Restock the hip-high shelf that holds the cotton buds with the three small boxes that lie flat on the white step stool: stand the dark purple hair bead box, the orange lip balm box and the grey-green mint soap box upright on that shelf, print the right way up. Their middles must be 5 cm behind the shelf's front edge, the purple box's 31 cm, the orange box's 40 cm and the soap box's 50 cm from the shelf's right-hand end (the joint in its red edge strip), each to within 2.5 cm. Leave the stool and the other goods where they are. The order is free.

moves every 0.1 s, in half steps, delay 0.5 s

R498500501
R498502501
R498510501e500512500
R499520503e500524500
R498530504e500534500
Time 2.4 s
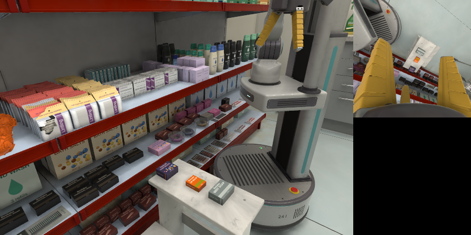C525 R582521417500600500507500400101e600461481

R497538502e500540500
R498548501e499542498
R498550501e499542498
R499548503e500542500
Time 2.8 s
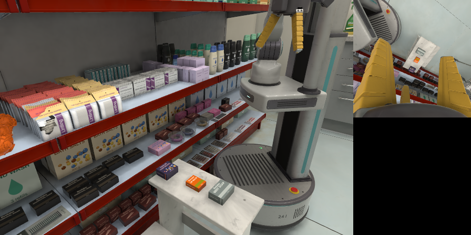C525 R582523417500600500507500400101e600463481

R499544503e500542500
R498540501e500542500
R498536501e499542498
R498538501e499542498
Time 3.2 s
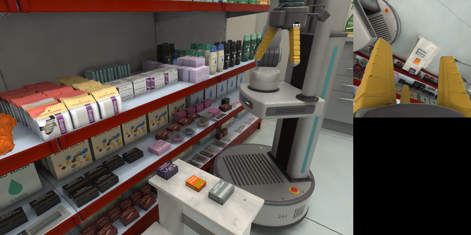C525 R581533417500600500507500400101e600472481

R499538503e500540500
R499540503e500540500
R498538501e500540500
R498540501e499540498
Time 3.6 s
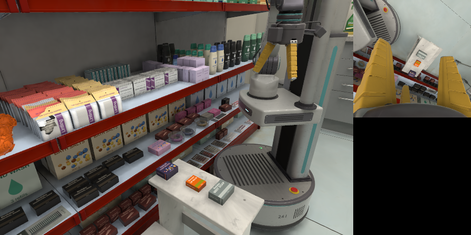C525 R581541417500600500507500400101e600478481

R498538501e499540498
R499538503e500540500
R499538503e500540500
R498540501e500540500
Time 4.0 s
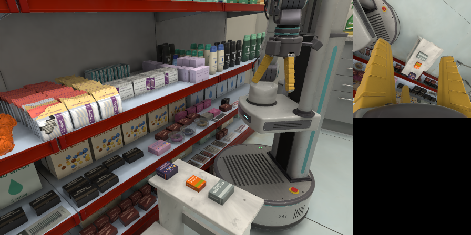C525 R582551417500600500507500400101e600489481

R498536501e499540498
R498538501e499540498
R498538501e500540500
R499538503e500540500
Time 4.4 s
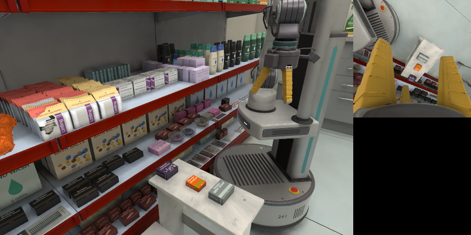C525 R582560417500600500507500400101e601498481

R499530503e500540500
R498522501e499536498
R498512501e499522498
hold
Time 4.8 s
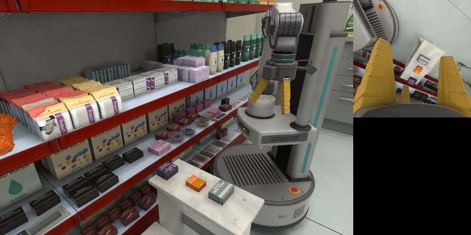C525 R582567417500600500507500400101e600505481

hold
hold
hold
R494506502500492500500
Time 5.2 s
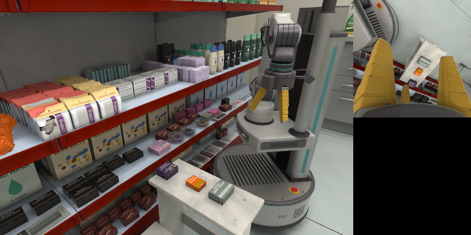C525 R582574417500600500507500400101e600514481

R487514502500482500493
R481520501500474500500
R478522500500468500489
R478524500500464500500
R477526501500464500485
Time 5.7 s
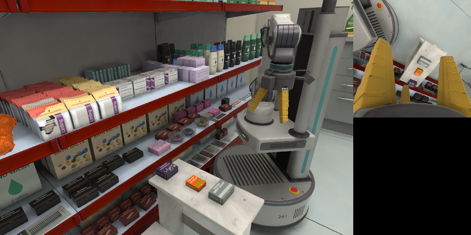C525 R581574417500600500510500400101e600514481

R474526501500464500500
R471526500500464500492
R471526500500464500500
R471528500500462500495
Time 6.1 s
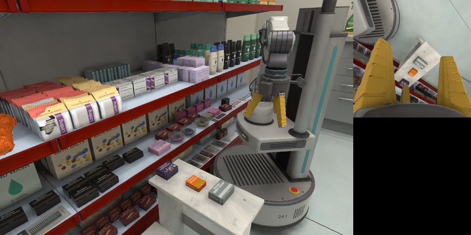C525 R577579417500600500532500405097e598515479

R470528501498462501500
R467528501498464501496
R467528501500464500500
R465528502500464500496
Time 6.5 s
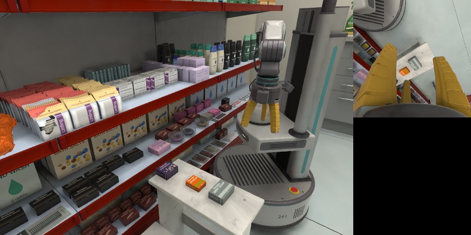C525 R571585416500600501557500418083e595517478

R461530503500464500500
R458530502500464500497
R456532503500464500500
R453532503498464501500
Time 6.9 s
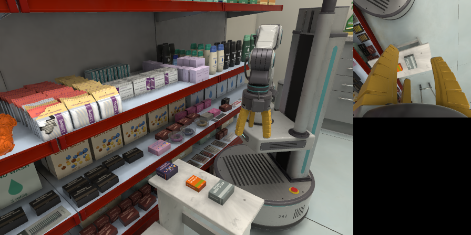C525 R564591416500600500578500437076e592519476

R448534506498464501500
R442536508500464500500
R435538508500462500500
R429540510500462500497
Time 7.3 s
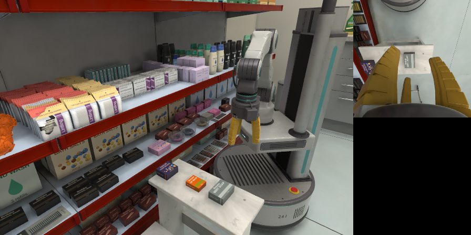C525 R555598416500600501592500460071e586522473

R424544513500464500500
R424548516498464501500
R420556518498464501500
R422562517498466501500
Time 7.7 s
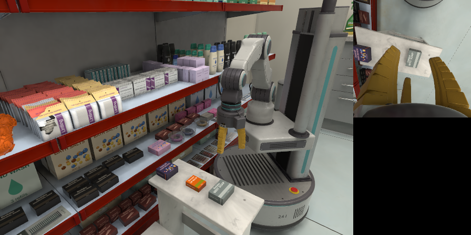C525 R543606417500600500599500487071e579528471

R432566515500472500500
R447562512500478500500
R463556506498486501500
R478546500498492501500
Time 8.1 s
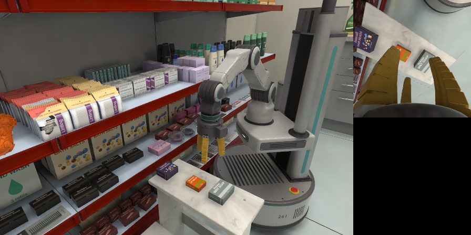C525 R526617420500600500599500515069e568538469

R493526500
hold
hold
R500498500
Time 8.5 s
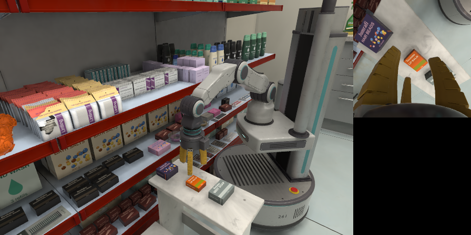C525 R514630422500600500595500532068e559550467

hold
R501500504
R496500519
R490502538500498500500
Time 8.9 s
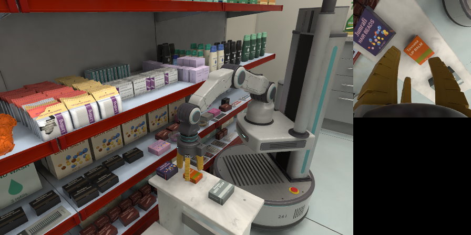C525 R513634422500600500594500533068e558553467

R489504551500496500500
R490508553500496500500
R493514543
R496524529500498500500
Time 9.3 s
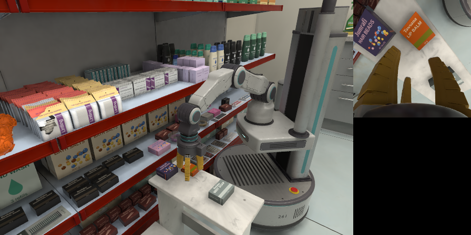C525 R512634423500600500594500533068e557552467

R498528516
R499528506
R500524500
R500524500500500500484
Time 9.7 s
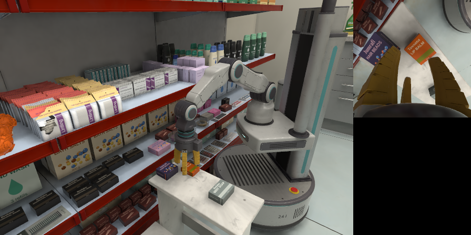C525 R510636434500600500594500535068e556547473

R500524500
hold
hold
hold
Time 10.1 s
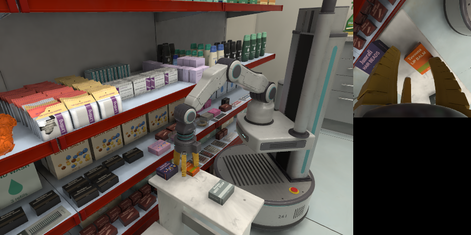C525 R510640435500600500593500536069e555548473

hold
R493520497
R496506498
R497488499
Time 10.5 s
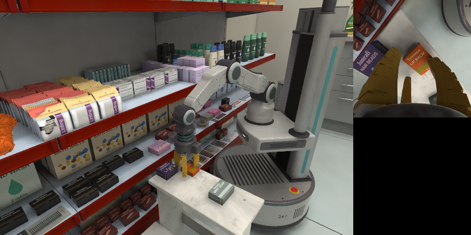C525 R510641436502600502593497536064e554550472

R502464503
R508442509
R512442511
R512452511
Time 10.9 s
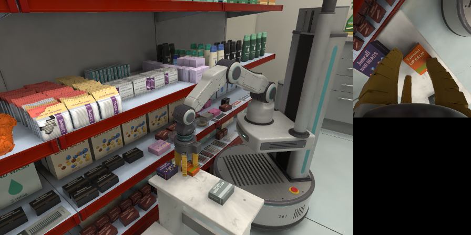C525 R510640436502600502593497536057e554549473

R507472507
R502490503
hold
hold
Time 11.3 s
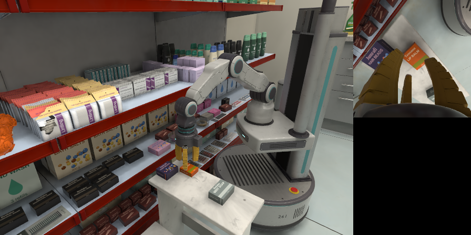C525 R512631437500600500593500536054e558541475

R500500500500500500513
hold
hold
hold
hold
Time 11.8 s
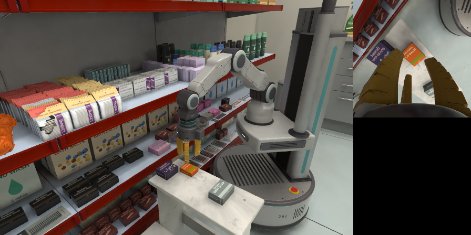C525 R513627438500600500593500536054e559539477

hold
R494502509500502500494
R480506521
R474518525
R477534523
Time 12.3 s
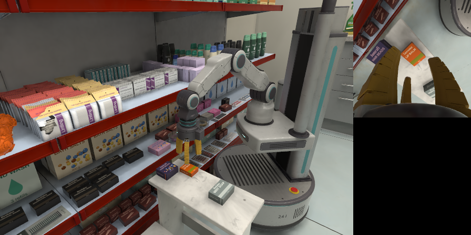C525 R513627438500600500593500536068e559539476

R486544515498502501500
R493544507498502501504
R498540501
R501534502
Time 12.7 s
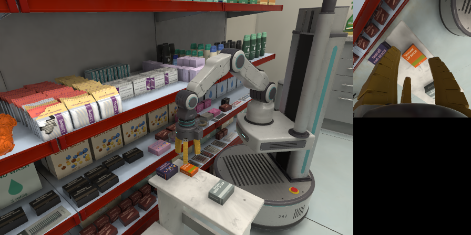C525 R510628440500600500594500535068e557540478

R501526502
R500520500
R500514500
hold
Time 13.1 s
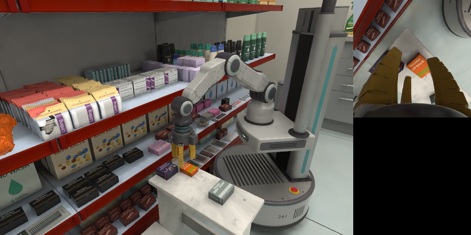C525 R507637443500600500594500534064e554545477

hold
R499498503500500500485
hold
hold
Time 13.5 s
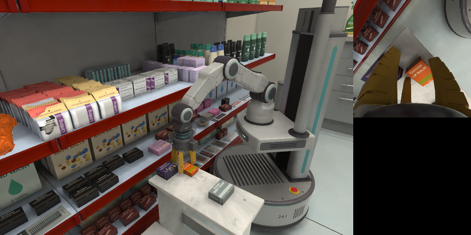C525 R507643443500600500594500534068e552547476

hold
hold
hold
hold
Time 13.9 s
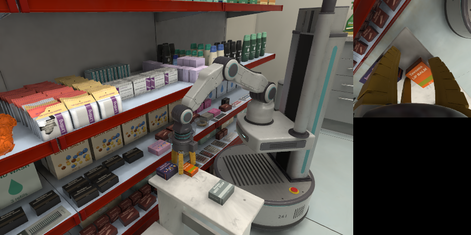C525 R507644443500600500594500534068e552547477

hold
R500496500
R501482502500500500495
R504466502
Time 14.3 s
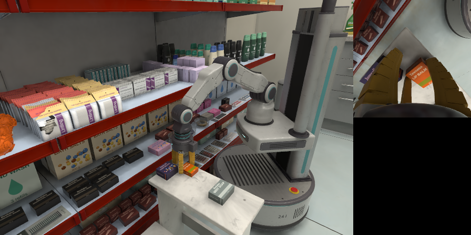C525 R507643443500600500594500534058e552547477

R506452505
R510444508
R512442511
R514452510
R509472506
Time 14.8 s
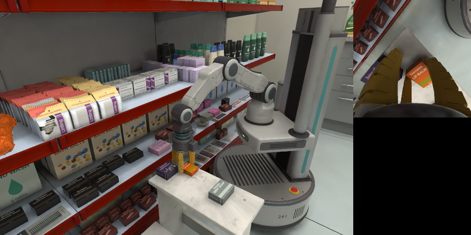C525 R507641443500600500594500534057e554545477

hold
R499500503
hold
R499496503500498500500
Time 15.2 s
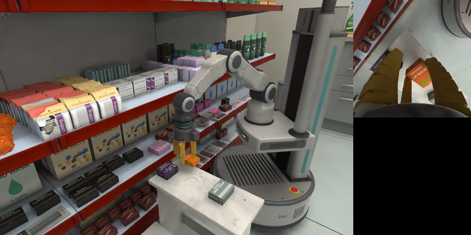C525 R509629444499600500594501534057e558537480

R503480505496492505500
R507460510490486514500
R508444516487482521500
R506436520487480523500
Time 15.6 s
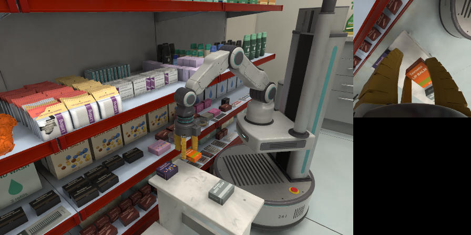C525 R510627445500600500594500534057e558537481

R502434525488480525500
R499434530489480527500
R496436534490480528500
R495436535491482530500
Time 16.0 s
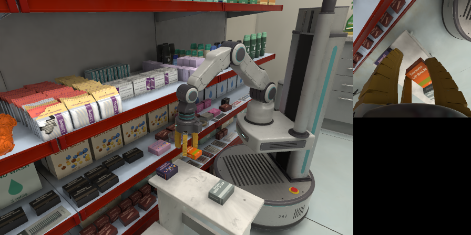C525 R511622446493600495591508541057e564528485

R493438536494482531500
R490440538495484532500
R489442541497486531500
R488444542498486533500
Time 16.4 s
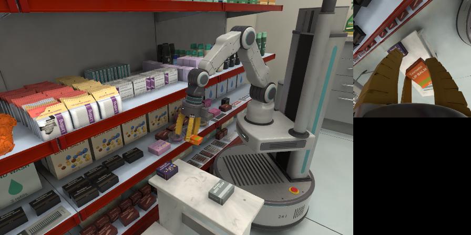C525 R511607452475595483580530553057e576515496

R489444544501488533500
R487444545502490535500
R487446545503490537500
R488448547505492535500
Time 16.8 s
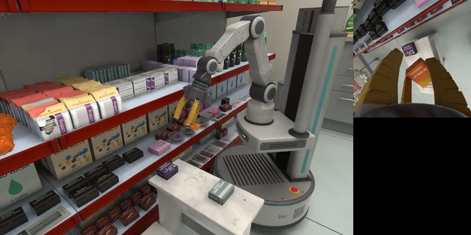C525 R510594459456586474563550560057e587508506

R487448548506494534500
R487448548509496535500
R487450548509498535500
R486452551511500534500
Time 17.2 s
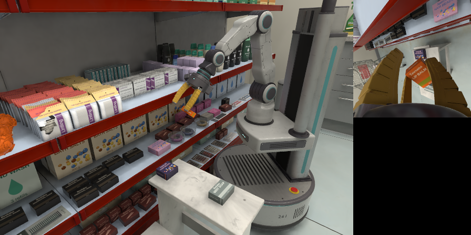C525 R508582468438573469542563565057e598504514

R484454552514500534500
R483456553514502534500
R481460557515506533500
R477462562514508531500
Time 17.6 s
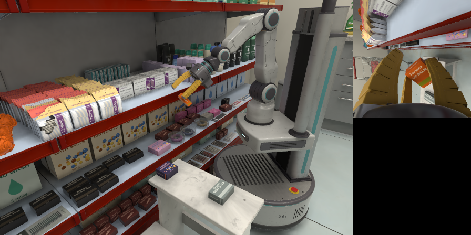C525 R505572476425558469523568569057e604503518

R468470567516512530500
R461482575516514528500
R461496575515516521500
R466508567511514517500
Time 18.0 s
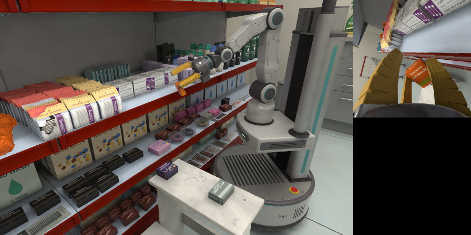C525 R502560488411536474504565576057e610503520

R478522549508510512500
R487528531505506507500
R494520516502504503500
hold
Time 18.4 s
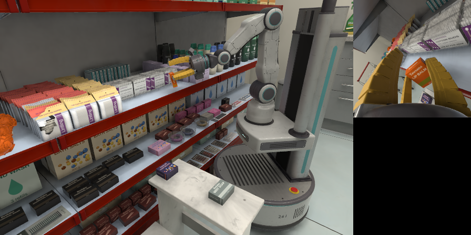C525 R495555502403518484497555583057e605503520

hold
hold
R498506501
R498512501498500501500
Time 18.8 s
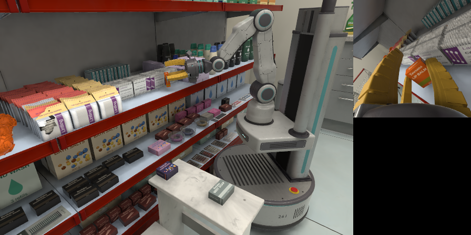C525 R490559511401511492499550586057e596504520

R498516501
R499516503
R499510503
R504506502
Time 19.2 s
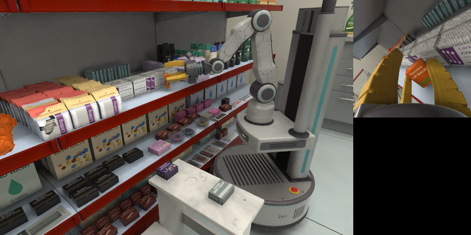C525 R490560511401511492499550586057e596504520

R506506501499500498500
R506508501499500498510
R504508502499500498509
R501506502
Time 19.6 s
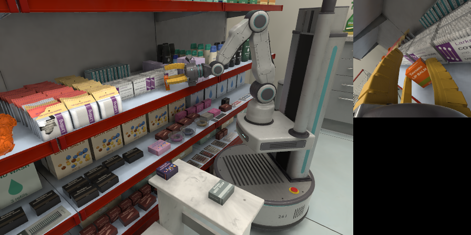C525 R490563511401511492499551586057e593505519

hold
hold
hold
hold
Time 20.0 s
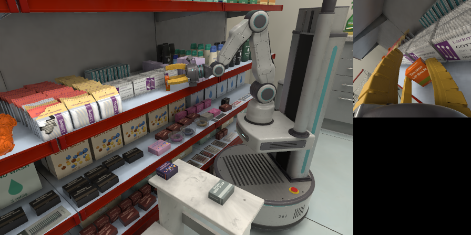C525 R492563511401510492498551586057e593505519

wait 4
R499500503
hold
hold
hold
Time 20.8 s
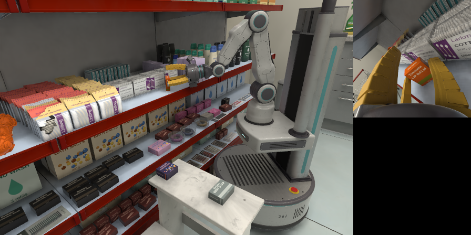C525 R492564511401511492499551586067e593505519

R514490500
R530478499
R543464488499496498500
R545456470497492495500
R544464441490484490500
R541478414485480481500
R537494405483478475500
R533506407482480474500
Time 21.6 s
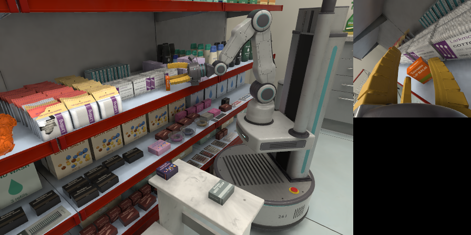C525 R496560511401511492499551586067e602503520

R527520412483482471500
R521532418483486468505
R518542423483490468500
R517546425485492467508
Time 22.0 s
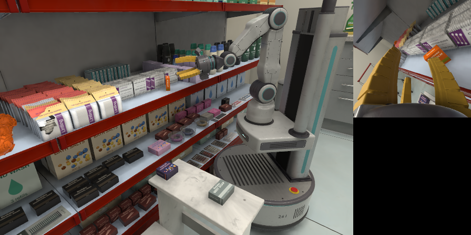C525 R506553497404520479494558581067e617503522

R516548428486494466500
R516550428488496465511
R518554430490498463500
R519556432491500462504
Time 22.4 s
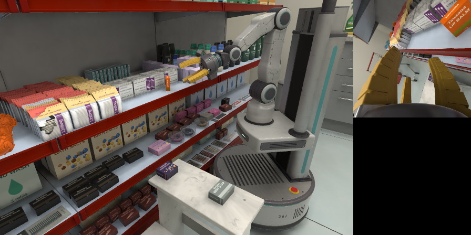C525 R512558480414536465500569573067e616503523

R522556432494502463500
R523558431497502463503
R523560431497504463500
R524560433500508464503
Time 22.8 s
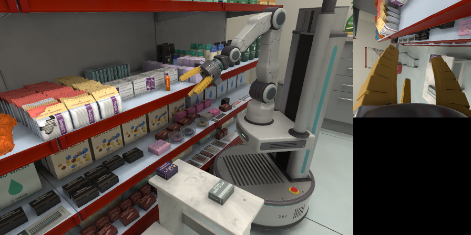C525 R515569465427554458516573566078e608503518

R527562433501510463500
R528564435502510464503
R529564436506512467500
R529564439509514467500
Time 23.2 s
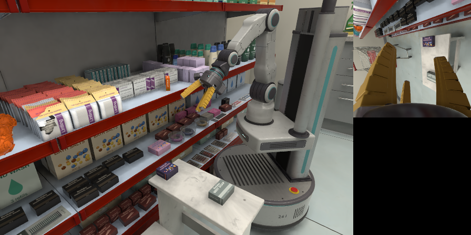C525 R520582450444571457537568563086e598505509

R527564440510516469500
R525566444511518470505
R523566448512520472500
R521566449515520475500
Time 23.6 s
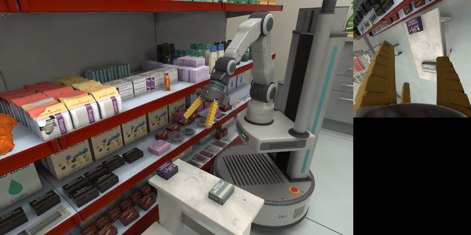C525 R525594438459583462557556561093e590508500

R516566453518522476500
R510566457517524479500
R505562465516522482500
R501554473514520485500
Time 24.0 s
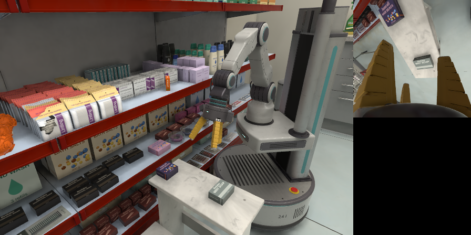C525 R531610424479594475577532555098e580520481

R496542481512518489500
R494532487509514492500
R495516493
R499504498
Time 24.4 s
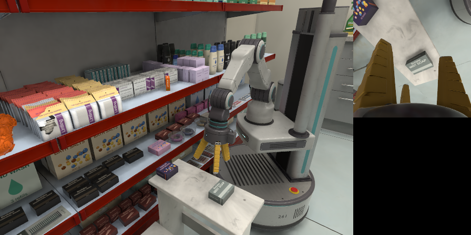C525 R534625414493599490589511543098e573536466

R500498500500500500500
R498500501500500500500
hold
R499500503
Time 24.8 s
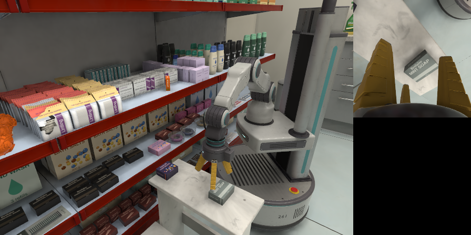C525 R534634410500600500594500533098e569548460

R500514500
R500528500
R500534500
R500528500
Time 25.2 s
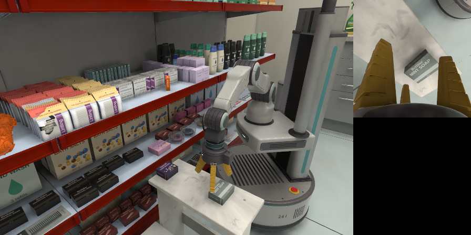C525 R534634409500600500595500533098e569548460

R498522501
R499516503
R499508503
R500502500
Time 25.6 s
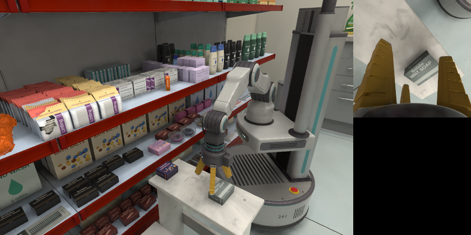C525 R534638409500600500594500533098e568550459

hold
R501498502500500500491
hold
hold
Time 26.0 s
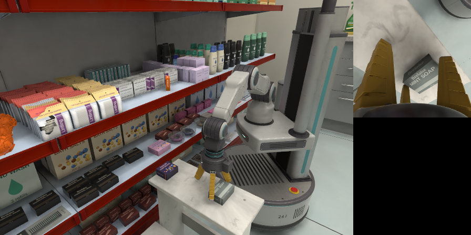C525 R533643409500600500594500533098e568552458

hold
hold
hold
hold
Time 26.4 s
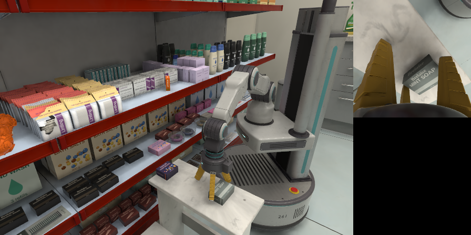C525 R534643409500600500594500533098e568552458

R500500500500500500492
R500496500
R501482502
R501466504
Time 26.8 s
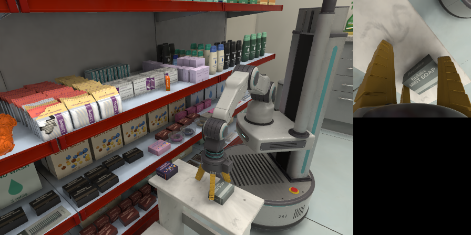C525 R534643409500600500594500533095e568552458

R503450508
R508442512
R509442513
R509450513
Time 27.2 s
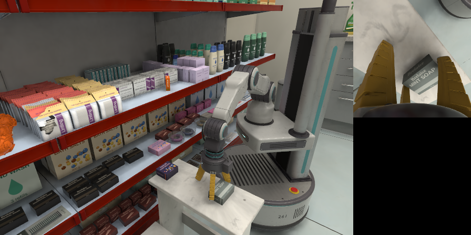C525 R534642409500600500594500533094e568551458

R507472510
R502490503
hold
hold
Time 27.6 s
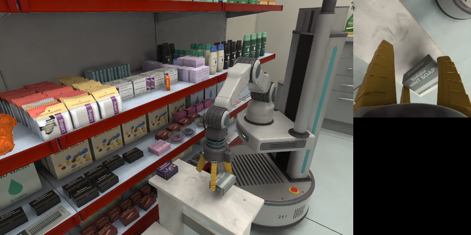C525 R535630411500600500594500533094e570544462

R499480506493492505500
R498458508487484509500
R495442513483478514500
R490438517484474516500
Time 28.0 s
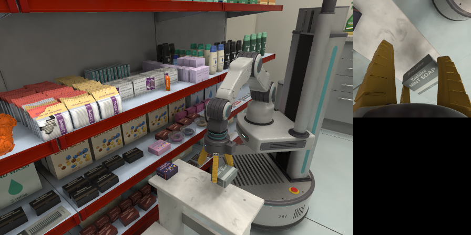C525 R536627412500600500594500533094e571541463

R481434522484474518500
R474434525483474521500
R469434529482476524500
R466436533486476526500
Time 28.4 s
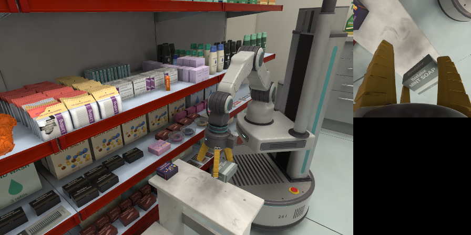C525 R535619414494600492590509542094e575533469

R462436536488478528500
R458438538489480530500
R456440542490482531500
R452442547493484532500
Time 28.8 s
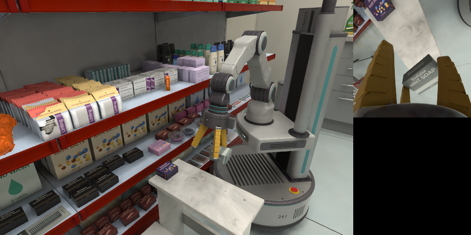C525 R531607418483596479579526555094e578523477

R451442548496484534500
R450444551498486536500
R452444554498488536500
R453446556500490536500
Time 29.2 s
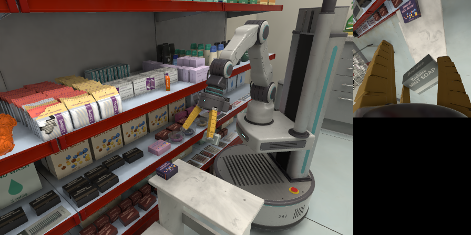C525 R521592426465587464559550564094e585513492

R452448557503492537500
R450448558506494537500
R452448561508496536500
R453452563508498536500
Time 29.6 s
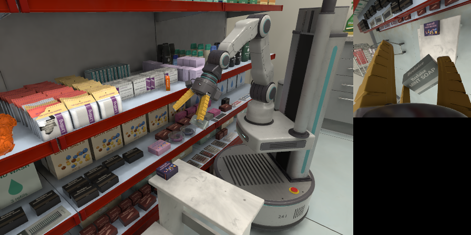C525 R511579436448574457536564568094e589508502

R452454564510500537500
R453456566513500537500
R451458570515504536500
R447464575515506533500
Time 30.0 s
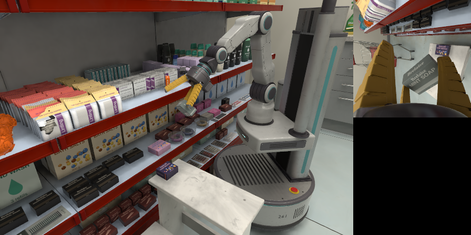C525 R501568448432559456514569571094e593506508

R440472579516510530500
R437482582515512529500
R441496577514512524500
R451508567511512519500
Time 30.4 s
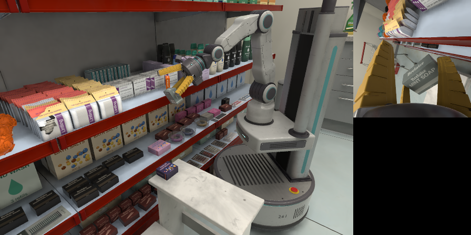C525 R491559462418542460495563577094e595505512

R466520550506508513500
R481528532505506507500
R492520517
R497506507
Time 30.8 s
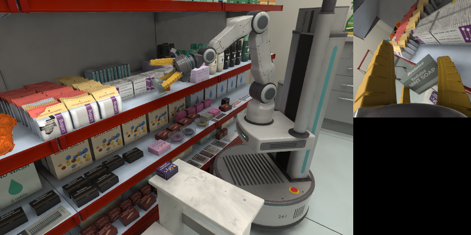C525 R478555477408527470488552585094e589506513

hold
R500500500
hold
hold
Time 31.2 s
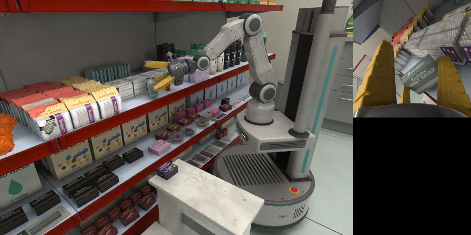C525 R473559484406522475489548587094e583508513

R500508500
R500514500
R501518502
R499516503499500498510
R498510501
R498508501501500497500
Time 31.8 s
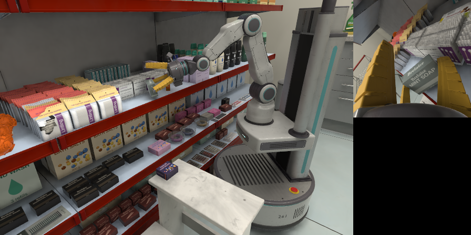C525 R473559484406522475489548587094e583508513

R498508501
hold
hold
hold
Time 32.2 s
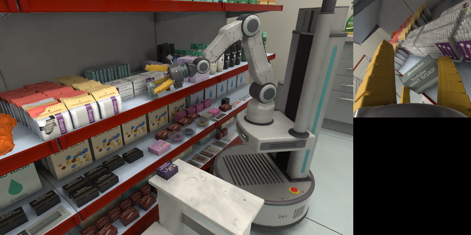C525 R473562484406522475489548587094e582509513

hold
hold
R501480502
R504458499
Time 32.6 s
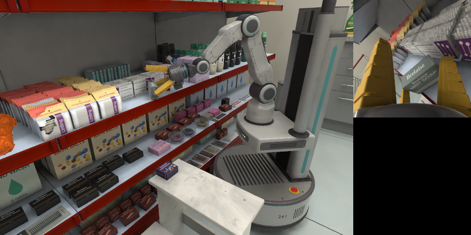C525 R473563484406523475489548587101e581509513

R518440490500498500500
R530438477499494498500
R542458447495488489500
R546488418493484478500
R540518410493486471500
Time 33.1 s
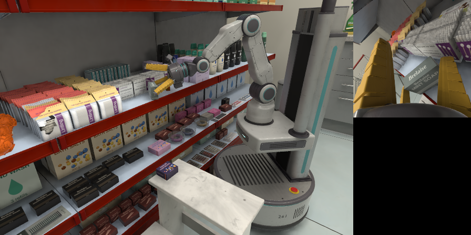C525 R473559484406523475489548587101e584508514

R532540415492488467500
R522556429491494465500
R516564441492498464500
R511570449494502463500
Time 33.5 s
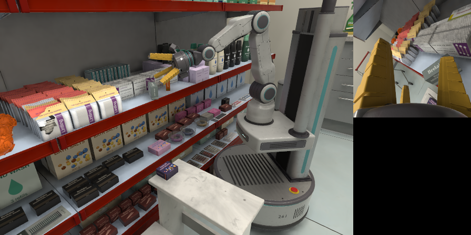C525 R482550473410530467487552584101e593505514

R508574456496506462500
R506576459496508462500
R504576463499510462497
R504576466500510464500
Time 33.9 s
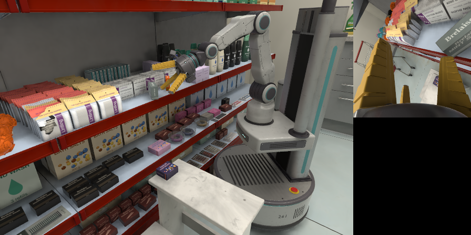C525 R487561458422550461497559581101e590506510

R503576469501512466500
R502578472502514464500
R502578474504516466500
R499578477505518468500
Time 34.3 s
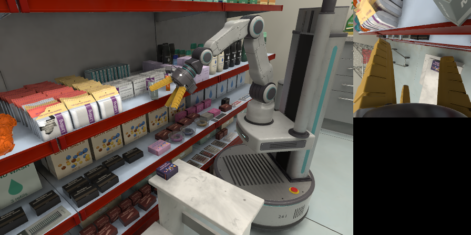C525 R489578449438569464519558579101e580511502

R496578481505518468500
R494580485507520468500
R492580491509520470500
R488580496510522472500
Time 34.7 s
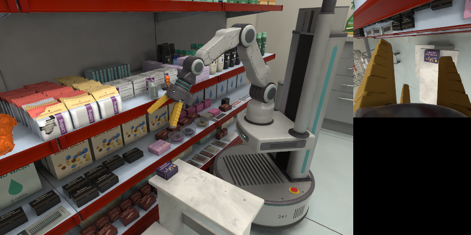C525 R489595443455584471542548577098e569520494

R486578500509524474500
R483572507509522477500
R482564512510522479500
R483552514508518483500
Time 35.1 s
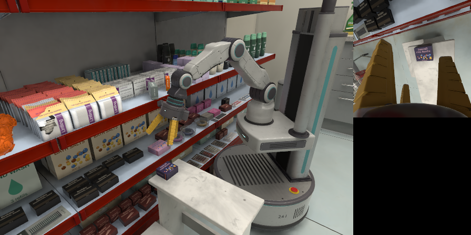C525 R488612439473595482563531571098e557534485

R486538512505514489500
R491518508502508496500
hold
R500498500500500500500
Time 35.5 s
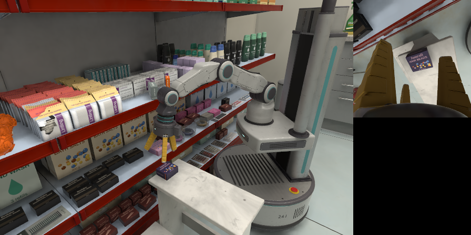C525 R484628440489599493578513561098e546555479

hold
hold
hold
hold
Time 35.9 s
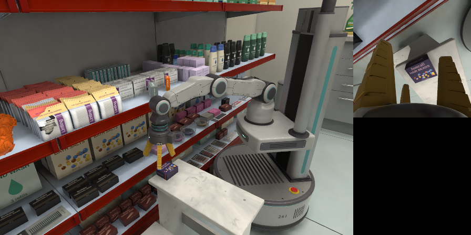C525 R482634442494600496583507556098e543566478

hold
R501496502
hold
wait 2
R496512498498500501500
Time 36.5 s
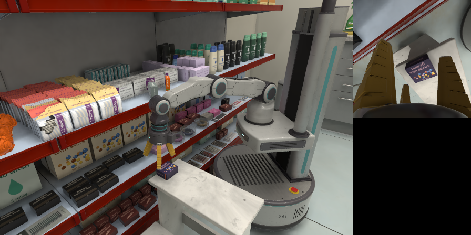C525 R482634441494600497583507556098e542566478

R492526496498500504500
R494530499
R498524501
R500520500
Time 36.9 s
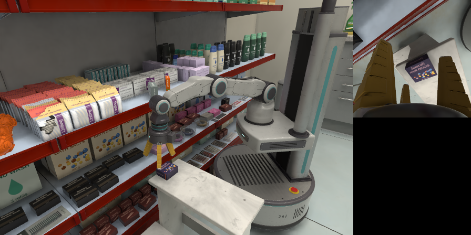C525 R482634441494600496583507556098e543566478

R500516500
R501508502
hold
hold
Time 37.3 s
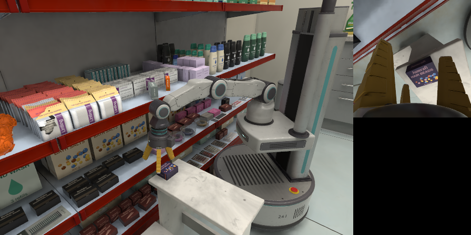C525 R481639441493600496583509556098e542568478

R500500500500500500480
hold
hold
hold
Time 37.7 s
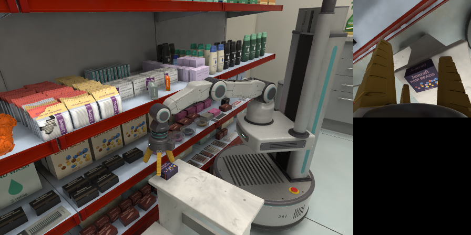C525 R482642441492600496583509556098e542569478

hold
hold
R499498503
hold
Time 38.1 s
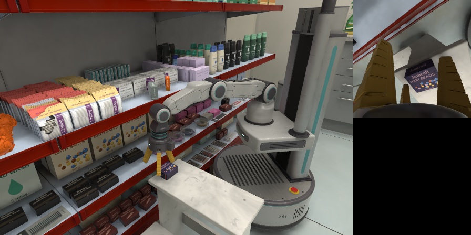C525 R481642441493600496583509556095e542569478

R501494502500500500494
R503480501
R506464498
R514448495500498500500
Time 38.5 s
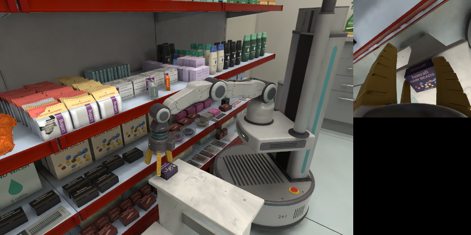C525 R481642441493600496583509556082e542569478

R522440493500496500500
R525444490500496500500
R525454490500496500500
R517474496
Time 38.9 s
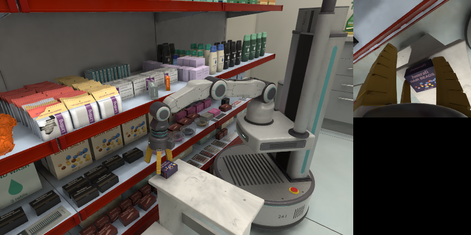C525 R482638440492600495583509556081e542567478

R507490500
hold
hold
R508476509496492505500
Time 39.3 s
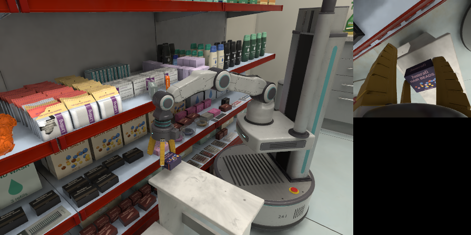C525 R486628439492600495581509558081e545559478

R519452521493484512500
R525432534491480518500
R528428541491478523500
R527422550492478524500
R524424556494478526500
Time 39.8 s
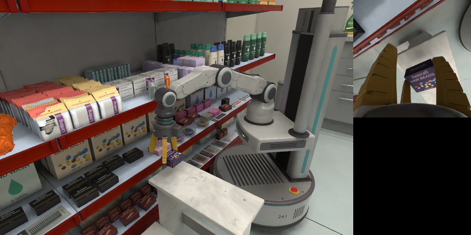C525 R488625438492600495580509559081e548552479

R521426559495480528500
R518428563498482528500
R516430566500482529500
R516432566501484530500
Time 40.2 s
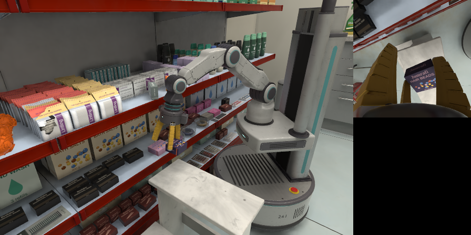C525 R493611446478597486567525569081e561528489

R516432569503486532500
R514434570504488531500
R514436570507490532500
R514436570510490532500
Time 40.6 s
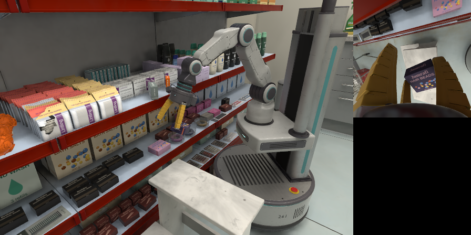C525 R497594458460589478549541577081e577513502

R514438570511492534500
R515440568513494533500
R513442569514496531500
R511444570516498530500
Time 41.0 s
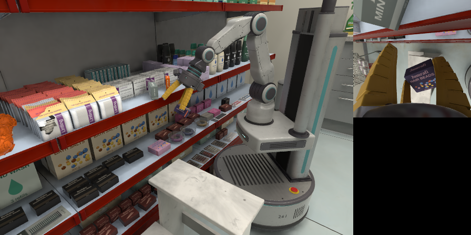C525 R501580473442578475530549582081e594505513

R510446571517500529500
R503450573517504529500
R494462579519508528500
R484474583520510525500
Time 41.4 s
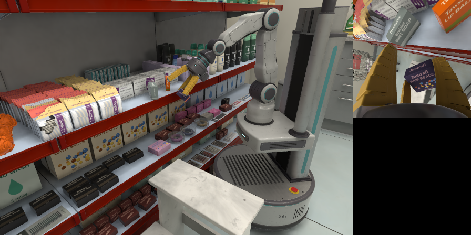C525 R504566487425562477512547588081e610503520

R479490580516512520500
R476506572513512515500
R483522553508510509500
R490530531505506504500
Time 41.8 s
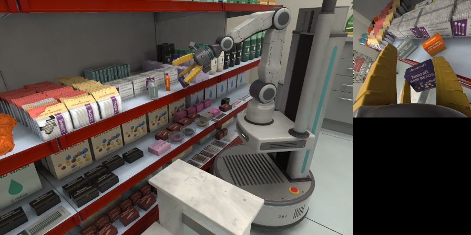C525 R506555501413546484503537593081e620503522

R496520515
R499508506
hold
hold
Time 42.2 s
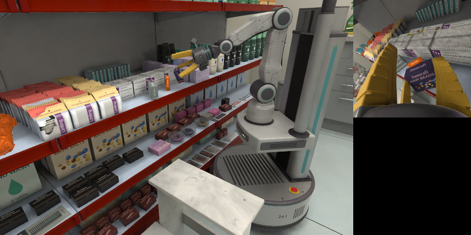C525 R501554517406534496506527596081e617503521

R498500501
hold
R498502501
R497502502
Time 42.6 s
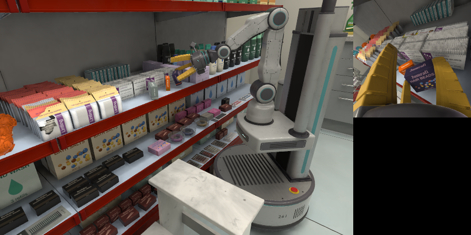C525 R501557519406534499507525597081e615503521

hold
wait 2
R500506500
R498512501
R498516501
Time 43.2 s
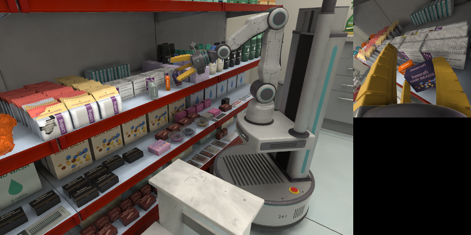C525 R500557519406534499508525596081e614503521

R501516502
R506510501498500501500
R510506500
R513506501
R514508500
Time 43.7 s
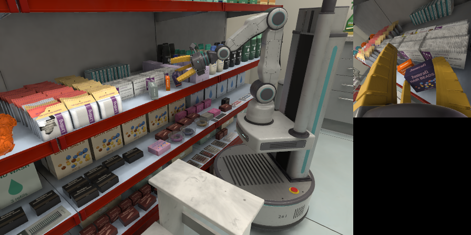C525 R500559519406534499508525596081e613503521

R512512499
R510514500502500499510
R506512501502500499506
hold
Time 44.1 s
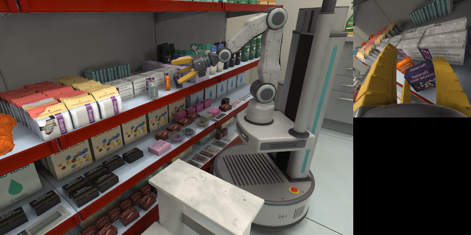C525 R502561519405533499507526596081e614503521

hold
hold
hold
hold
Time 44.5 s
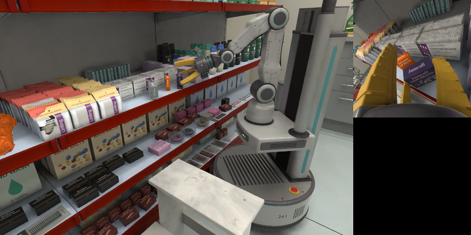C525 R505563519406533498507526596081e615503521

hold
R504486499
R509470499
R517456496500498500500
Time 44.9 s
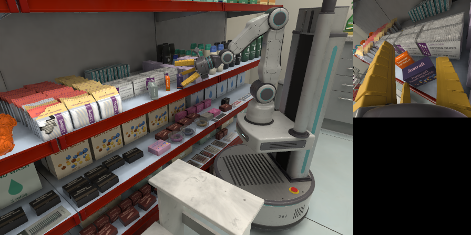C525 R505563519406533498507525596090e615503521

R525450490500498500503
R535446476501494497500
R538446464500490493508
R541452460499488491500
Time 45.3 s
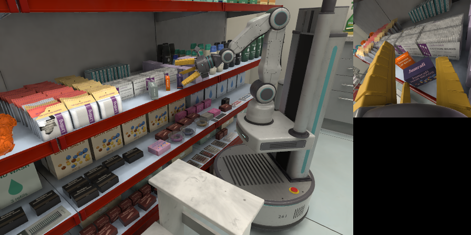C525 R506560519406533498507525596090e618503521

R538460460500488490505
R530470465502488492500
R522478473501490494500
R512488485
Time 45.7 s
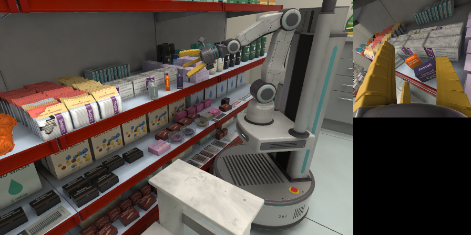C525 R513549514407535494503525597095e632505522

hold
hold
hold
hold
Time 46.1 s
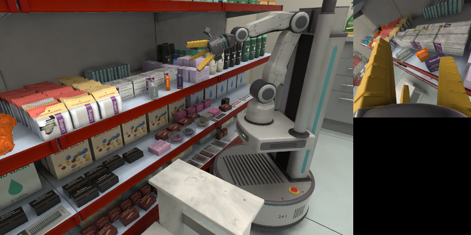C525 R521541507410541487497524597101e641507525

hold
hold
hold
hold
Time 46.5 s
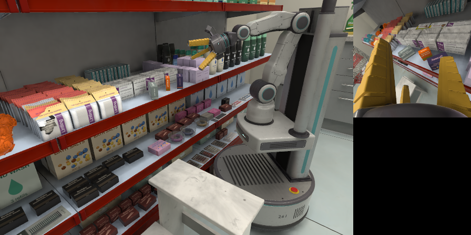C525 R521541507410541486496524597101e641508525

hold
hold
hold
hold
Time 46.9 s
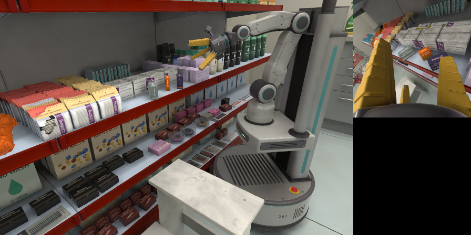C525 R521541507410541486496524597101e641508525

hold
hold
hold
hold
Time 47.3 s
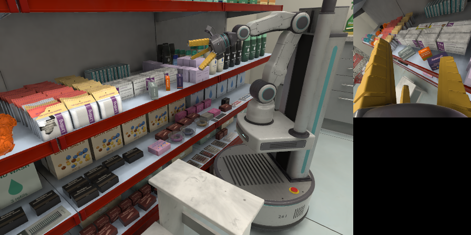C525 R521541507410541486496524597101e641508525

done
